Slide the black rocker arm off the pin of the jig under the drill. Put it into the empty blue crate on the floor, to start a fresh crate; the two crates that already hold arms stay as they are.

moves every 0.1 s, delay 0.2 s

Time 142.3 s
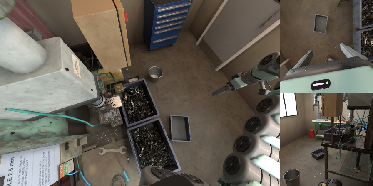C569 R631634310500600500406500467110e602561263

hold
B499498502
B498493508
B495486515
B493478523
B491471531
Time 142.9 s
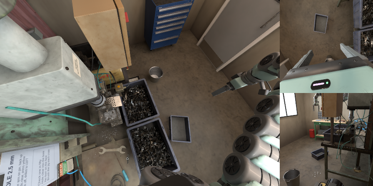C569 R631634310500600500406500467110e602561263

B489464538
B487458544
B486453550
B485448556
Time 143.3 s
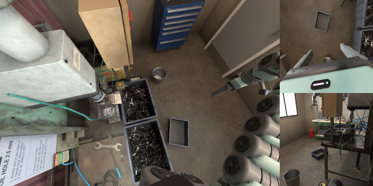C569 R631634310500600500406500467110e602561263

B484444561
B484440564
B483437567
B482434570
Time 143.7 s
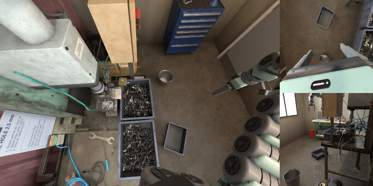C569 R631634310500600500406500467110e602561263

B481433571
B482432572
B482432572
B482433571
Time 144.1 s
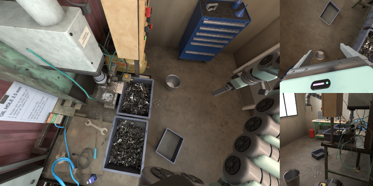C569 R631634309500600500406500467110e602561264

B482436569
B483438567
B484441563
B484445559
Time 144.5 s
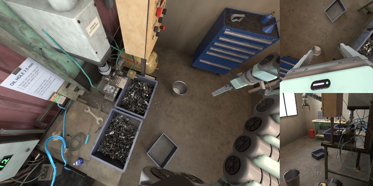C569 R631634310500600500406500466110e602561264

B485449554
B487454549
B489460543
B490467536
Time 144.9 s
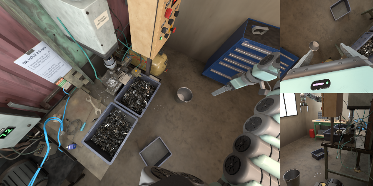C569 R631634310500600500406500467110e601561262

B491474528
B493481521
B496487514
B498494507
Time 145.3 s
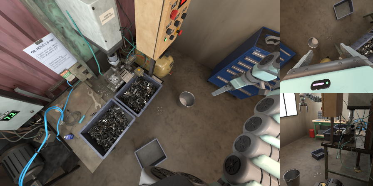C569 R631634310500600500406500466110e602561263

hold
hold
hold
hold
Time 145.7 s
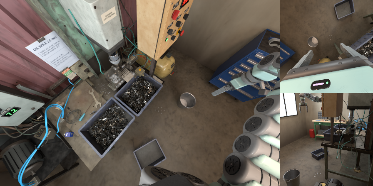C569 R631634310500600500406500467110e602561263

R490506505501501503460
R479512511502503507460
R470517516502504509460
R465519518502505511500
R457522520502505513460
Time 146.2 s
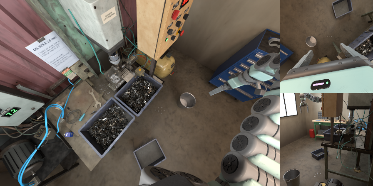C569 R624638314492600502405493470106e602566265

R454523521502506514460
R452523522502506515460
R453522522502506514460
R453522522502506514460
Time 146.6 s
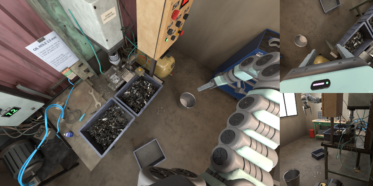C569 R605648322472596506406474478070e600577270

R453522522502505514461e500494507
R453522522502506514500
R453522520502508515500
R449522521503507515500
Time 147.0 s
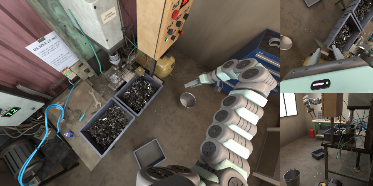C569 R585657332455588511411456484034e598582274

R452519522503507514500
R452518522502507514500e491518509
R452518522502507514500e490519509
R454517522502508513500
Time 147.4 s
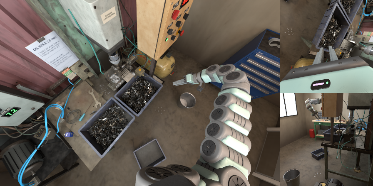C569 R566665340439578517420440490022e594593278

R451518520502508514500
R452515522503508514500
R451515520502507514500
R451514519502507513500
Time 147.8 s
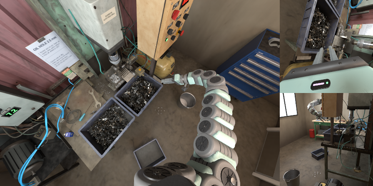C569 R542674350425561527436423497022e587607280

R451514520502508513500
R452513520502509512500
R451512519502509512500
R451511519501509511500
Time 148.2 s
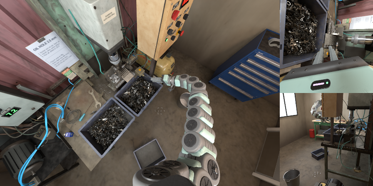C569 R521680358418545536453412502022e575623281

R451510520501509510500
R451508520502509510500
R451508519502510510500
R453506518501510509500
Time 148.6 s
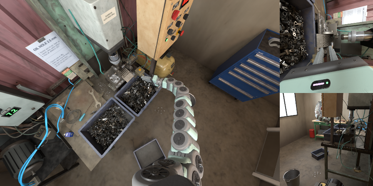C569 R499684366417531546468405506022e560637282

R457506517500510508500
R463505513500509506500
R470505509499508505500
R481504506499506503500
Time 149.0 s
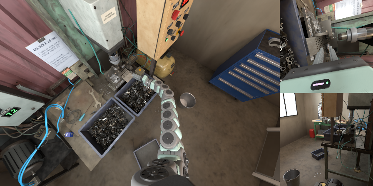C569 R480687372420520557482402509022e543646281

R488503504500504502500
R494502502500503501500
R496501501
R498500501
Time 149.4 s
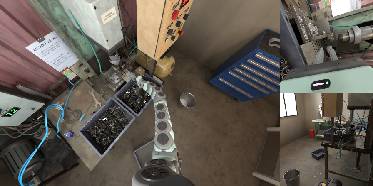C569 R474688374424517562486401511022e537649280

hold
hold
hold
hold
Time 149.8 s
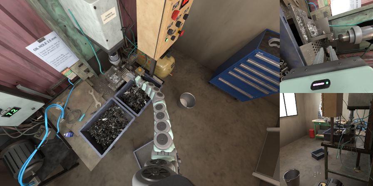C569 R473688374424517562486402511022e537649280

R493502504
R486504508
R481506510e473510507
R481507510500501501500e476510506
R481506512e481509510
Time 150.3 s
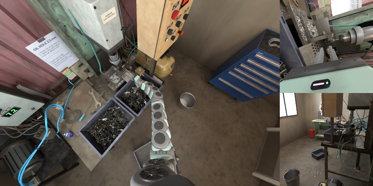C569 R468689377423517562486402511022e530651282

R480506514
R482505516
R480505515
R483504514
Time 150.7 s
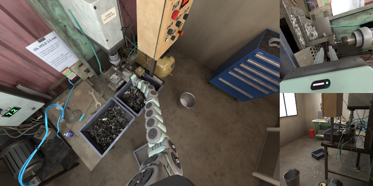C569 R460692382424517562487401511022e523654287

R485503512
R489503509
R492502507
R496501505
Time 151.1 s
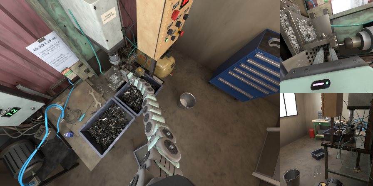C569 R454693387424516562487401511022e520653294

hold
hold
R500500500500500500478
hold
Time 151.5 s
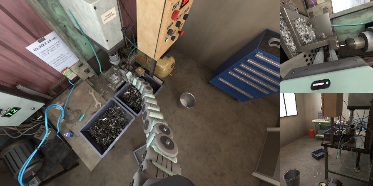C569 R453693388424517563487401511022e519653295

hold
hold
hold
hold
hold
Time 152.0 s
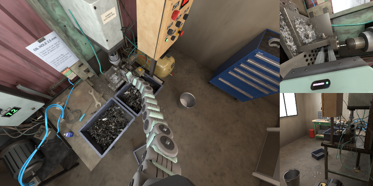C569 R453693388424517563487401511013e519653295

hold
R502500501
R503500503
R505499506500500500500
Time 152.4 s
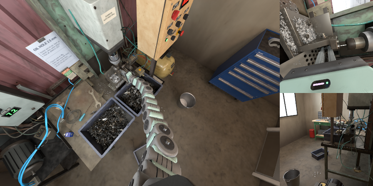C569 R453694389424517562487401511013e519653295

R506499507
R506499507
R506499507
R505498506
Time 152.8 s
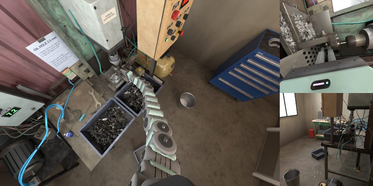C569 R455694391424517562487401511013e520651299

R503498504
hold
hold
hold
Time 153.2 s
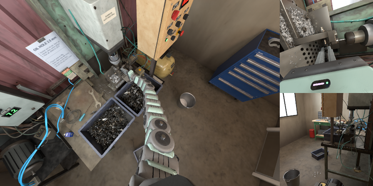C569 R456693393424517563487401511013e521650301

hold
hold
hold
R499501499
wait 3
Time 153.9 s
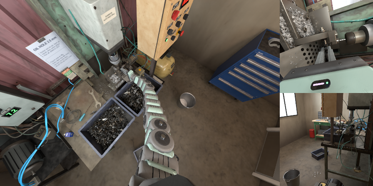C569 R456693392424517562487401511013e520650301

hold
Re498505496
Re496509493
hold
Re494507495
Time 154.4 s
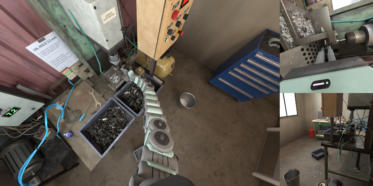C569 R456693392424517562487402511013e520651300

hold
hold
Re496503497
hold
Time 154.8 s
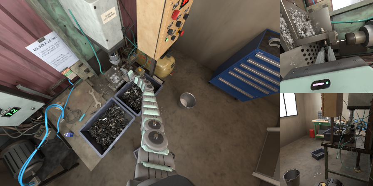C569 R456693392424517562487401511013e518653298

hold
Re496499500
hold
Re494496502
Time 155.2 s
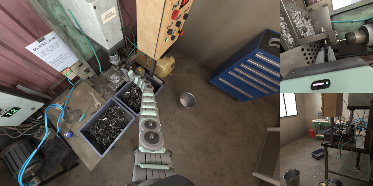C569 R456693392424517562487401511013e517654298

hold
Re494493503
Re494491505
Re493489507
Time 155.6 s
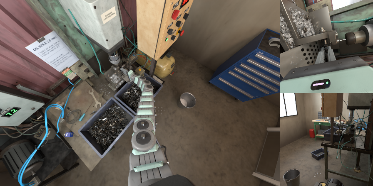C569 R456693392424517562487401511013e515652299

Re493488508
R500501500e493486510
Re495484512
Re498484514
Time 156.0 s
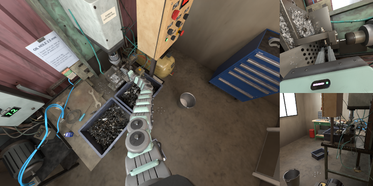C569 R456693392424517563487401511013e512647302

Re501484514
Re503486513
Re505488511
Re507491510
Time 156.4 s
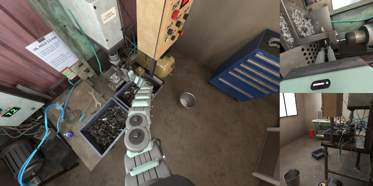C569 R456693393424517563487401511013e512641308

Re508493508
Re509494506
R501499499
R507501494e509492503
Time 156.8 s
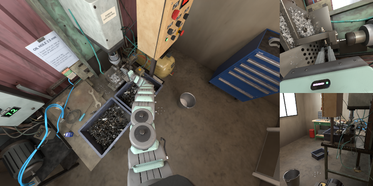C569 R456693393424517563487401511013e515638311

R513501489e513488504
R521498484
R525497479
R530498475
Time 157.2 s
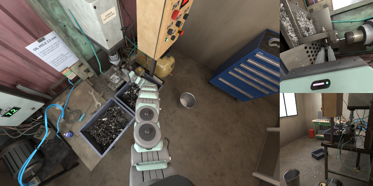C569 R463692387424517563487401511013e520633313

R533496472e525489492
R537496470e523492485
R539496467501498501500e521497477
R542492465501494503500e522505472
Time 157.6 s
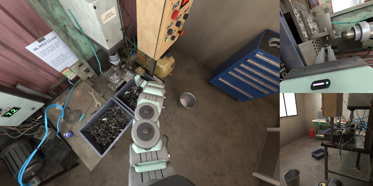C569 R475691377424517563487402511013e530627310

R542487465501490505500e529510474
R542485464501489505500e534510477
R542486462501489505500
R541488460501489504500
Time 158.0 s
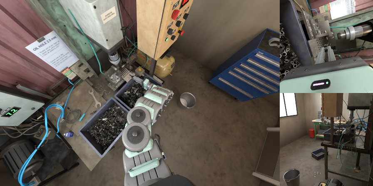C569 R493687362417513554490401509013e541629300

R541490460501490503500
R540492459501491502500e539506479
R540494459501492502500e545501482
R541497460501493501500e549497484
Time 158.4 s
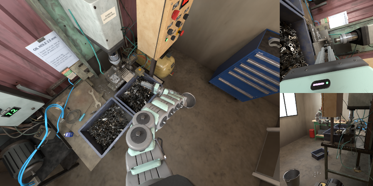C569 R513682343410509542493400507013e557631290

R539500459501493500500e550495484
R539503459501494499500e549496481
R539508457501495498500e546499476
R537514455501497497500e540503471
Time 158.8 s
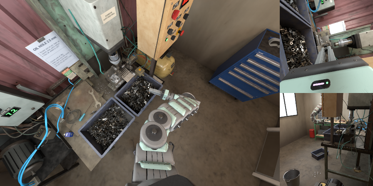C569 R529683326406509534492400505013e577629283

R535517457501498496500e534506469
R531522458500499495500e529509468
R528528459500500495500e525513464
R523534460500501494500e519516463
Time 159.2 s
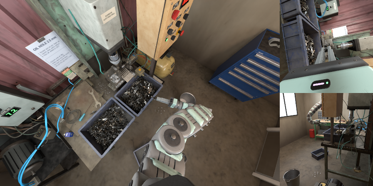C569 R543691308406514532486401504013e592632270

R520539462499502492500e509519466
R514543466498503491500e498522470
R510547469498503491500e492525470
R506551471497503490500e489526473
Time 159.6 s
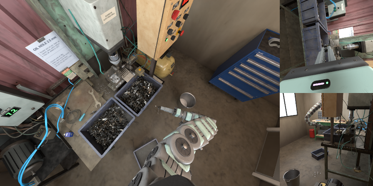C569 R551706294409522535478403505013e596641255

R503552473496503489500
R499553476496503489500
R497554477496503489500
R495556477495503488500
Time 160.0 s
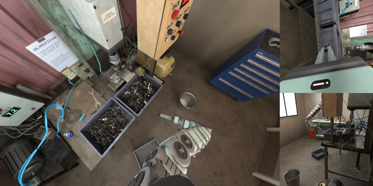C569 R552727282414536537465407510013e590654243

R494556479494503487500
R494557481494502486500
R492557482494502486500
R490557482493502486500
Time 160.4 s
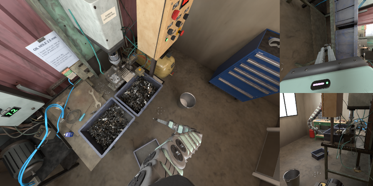C569 R549751273423553536450415518013e580664235

R489557484493502485500e464524488
R486557483493503485500e455527481
R483556483493504484500e451527480
R482553483492505483500e443525476
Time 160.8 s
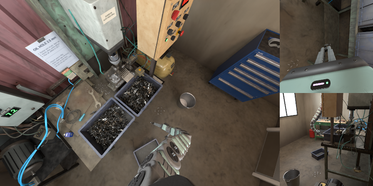C569 R542777264439572532433431528013e566673231

R479550483492506482500e440524474
R473545478492506483500e434522468
R471537476493508483500e431518465
R467525472493509484500e429511461
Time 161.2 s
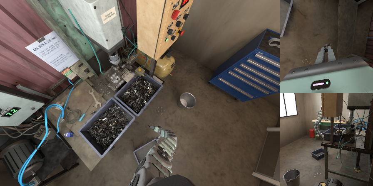C569 R532797256460588526422452541013e544683222

R462515466492508486500e431504459
R461504463493508489500
R462495461493508491500
R463488461493506494500
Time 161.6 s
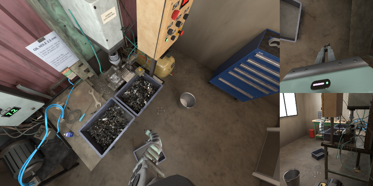C569 R519803244478595520420471552013e516685206

R466484465493505495500
R473483471494504496500
R478483477496503498500
R485487483497501499500
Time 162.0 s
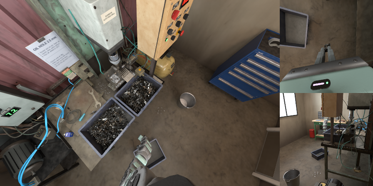C569 R505796229488598512423483561013e495679193

R489491488497501499500e479492497
R494495494
hold
R501499500
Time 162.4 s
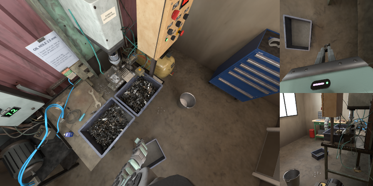C569 R500792224489599509423486563013e486675190

hold
hold
hold
B498500500
B490498500
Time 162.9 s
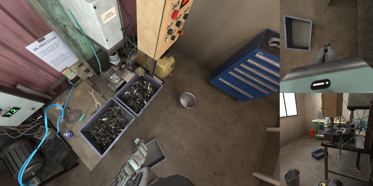C569 R500792224489599509423486563013e486675190

B479495500
B467492500
B456490500
B448489500
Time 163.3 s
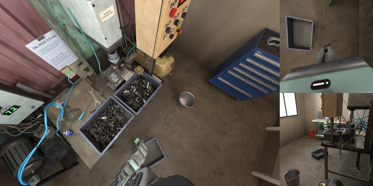C569 R500792224489599509423486563013e484675193

B442488500
B439487500
B438486500
R500500500 B440486500
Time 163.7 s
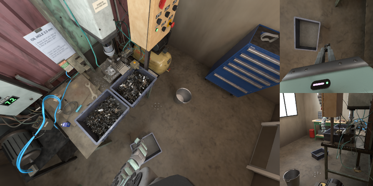C569 R500792224489599509423486563013e486675190

B444487500
B450489500
B458491500
B467493499
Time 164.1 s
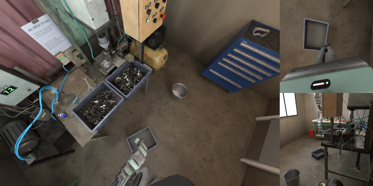C569 R500792223489599509423486563013e484675192

B478495499
B491498500
hold
hold
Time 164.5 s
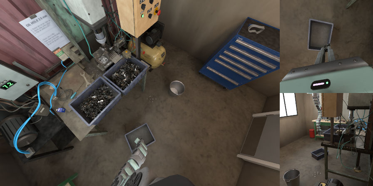C569 R500792223489599509423486563013e486675190

hold
hold
hold
R500501500
R500504500e500504500
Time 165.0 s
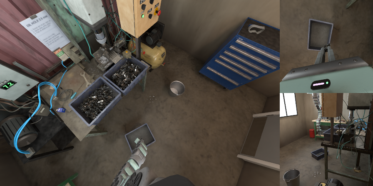C569 R500792224489599509423486563013e486675190

R500507500e500508500
R500510500e499511500
R500513500e500514500
R500517500e500517500
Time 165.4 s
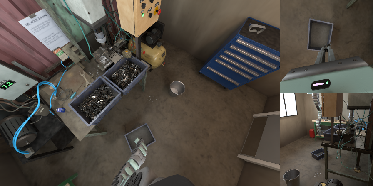C569 R500792223489599509423486563013e486675190

R501520500e501520500
R500522501e501522501
R500525501e502523502
R500524500e502522501
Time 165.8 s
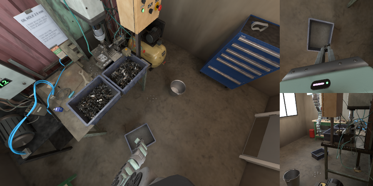C569 R500793224489599509423486563013e486675191

R501520500e501520500
R500518500e500519499
R500519500e499520500
R501520500e500521500
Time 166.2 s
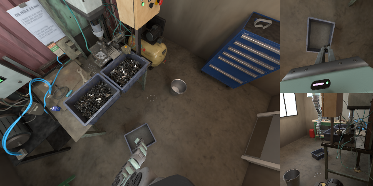C569 R500794223489599509423486563013e487675191

R501521501e500521500
R500521500e500521500
R500520500e499520500
R500521500e500521500
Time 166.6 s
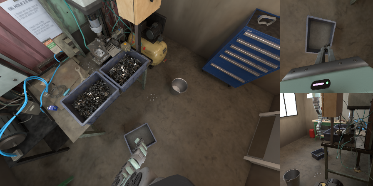C569 R500794223489599509423486563013e487675191

R500520500e500521499
R500521500e500521500
R500521500e500521500
R500520501e500521500
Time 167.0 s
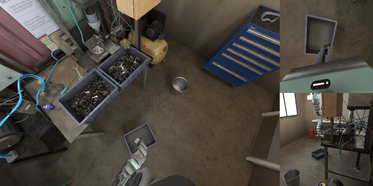C569 R500794223489599509423486563013e487676191

R500519500e499520499
R500521500e500521500
R500521500e500521500
R500520500e500521500
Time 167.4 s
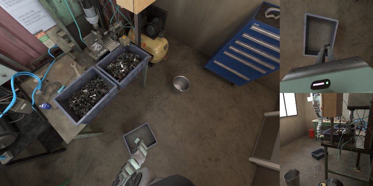C569 R500793224489599509423486563013e487675191

R500520500e500520500
R500520500e500520500
R500519500e500520500
R500519500e500520500
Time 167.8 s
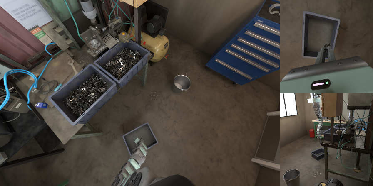C569 R500793224489599509423486563013e487676191

R500521500e500521500
R500522500e501522500
R500521500e500521500
R500520500e500521500
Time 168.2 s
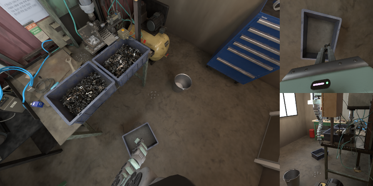C569 R500794223489599509423486563013e487676191

R500519500e499520500
R500520500e500520500
R500520500e500520500
R501520500e500520500
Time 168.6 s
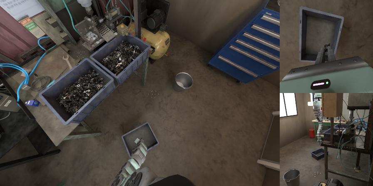C569 R500793223489599509423486563013e487676191

R500520500e500520500
R500519500e500520500
R500519500e500519499
R500520500e500520500
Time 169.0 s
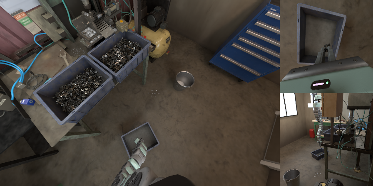C569 R500793223489599509423486563013e487675191

R500521500e500521500
R500521501e500521500
R500519500e499520499
R500516500e498518498
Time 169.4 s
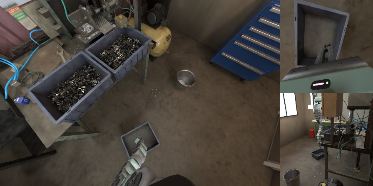C569 R500794224489599509423486563013e487676191

R500513500e497516498
R500510500e498512499
R499507500e499508500
R499504499
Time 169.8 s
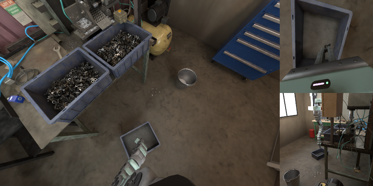C569 R501791224489599509423486563013e486675190

hold
hold
hold
R500502500
R500506500e500506500
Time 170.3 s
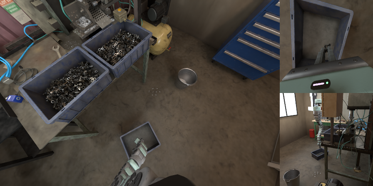C569 R500792223489599509423486563013e486675190

R500512500e500513500
R500519500e500519501
R500525500e502523502
R500525501e502524502
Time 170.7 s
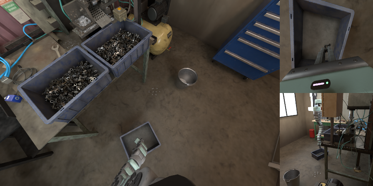C569 R500792223489599509423486563013e486676191

R501523501e502522501
R501521501e501521500
R501520500e500521500
R500520500e499521500
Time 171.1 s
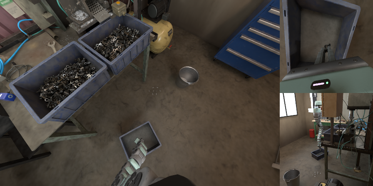C569 R500794223489599509423486563013e487678191

R500521500e500521500
R500521500e500521500
R500517500e498519498
R500510500e496514497
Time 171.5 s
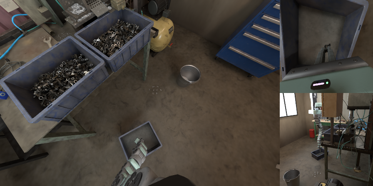C569 R500794223489599509423486563013e487677191

Re498506498
hold
hold
hold
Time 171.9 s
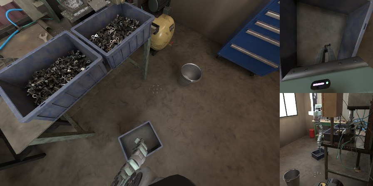C569 R501791224489599509423486563013e486675190

hold
R500509500500500500508
R500518500
R501524502
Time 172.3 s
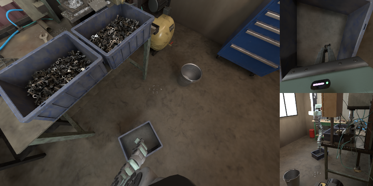C569 R500793223489599509423486563013e486676191

R501526501
R500526499
R501525500
R500521499
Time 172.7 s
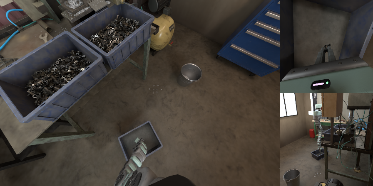C569 R500803224489599509424486563013e493682196

R500517500
R499513499
R501509500
hold
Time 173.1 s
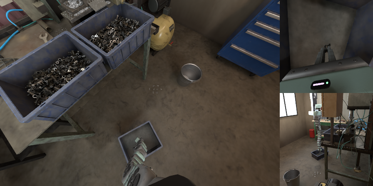C569 R500812224489599509423486563013e500686202

R499501499
hold
hold
hold
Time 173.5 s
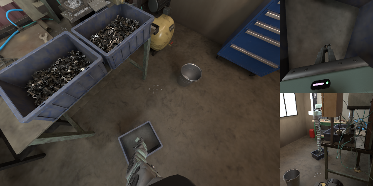C569 R500813224489599509423486563013e501687203

hold
R500500500
hold
R501500501
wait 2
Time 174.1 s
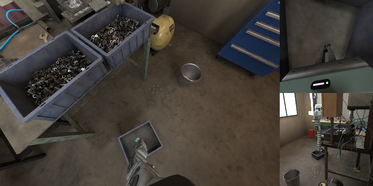C569 R500813224489599509423486563013e501687204

hold
R500500500500500500536
hold
R500500500
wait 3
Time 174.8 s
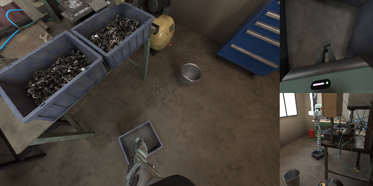C569 R501813224489599509423486563015e502687204

hold
hold
hold
hold
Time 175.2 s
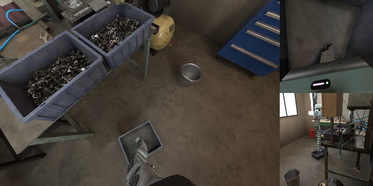C569 R501813224489599509423486563049e502687204

R500496500
R500489500
R498481499
R499474499
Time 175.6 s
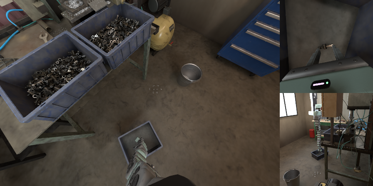C569 R501812224489599509423486563049e499686201

R500467501
R500461500
R500456500e474477482
R500454500
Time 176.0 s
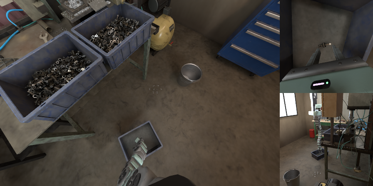C569 R500799224489599508423486563049e489678192

R500457502
R500462501
R501468502
R499474500
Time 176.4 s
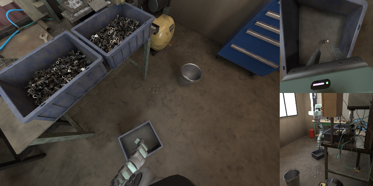C569 R501778224489599509423486563049e481668186

R500483501
R500492501
hold
hold
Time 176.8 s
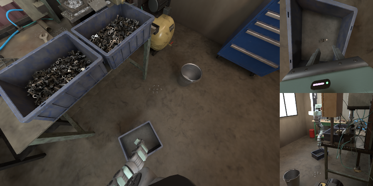C569 R501771224489599509423486563049e478664185

hold
R500500500
hold
hold
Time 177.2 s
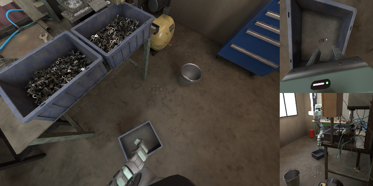C569 R501771224489599509423486563049e478664185

hold
hold
hold
hold
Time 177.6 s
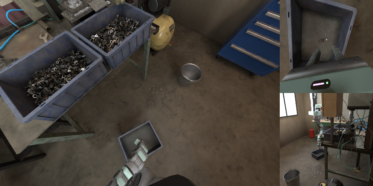C569 R501771224489599509423486563049e478664185

done
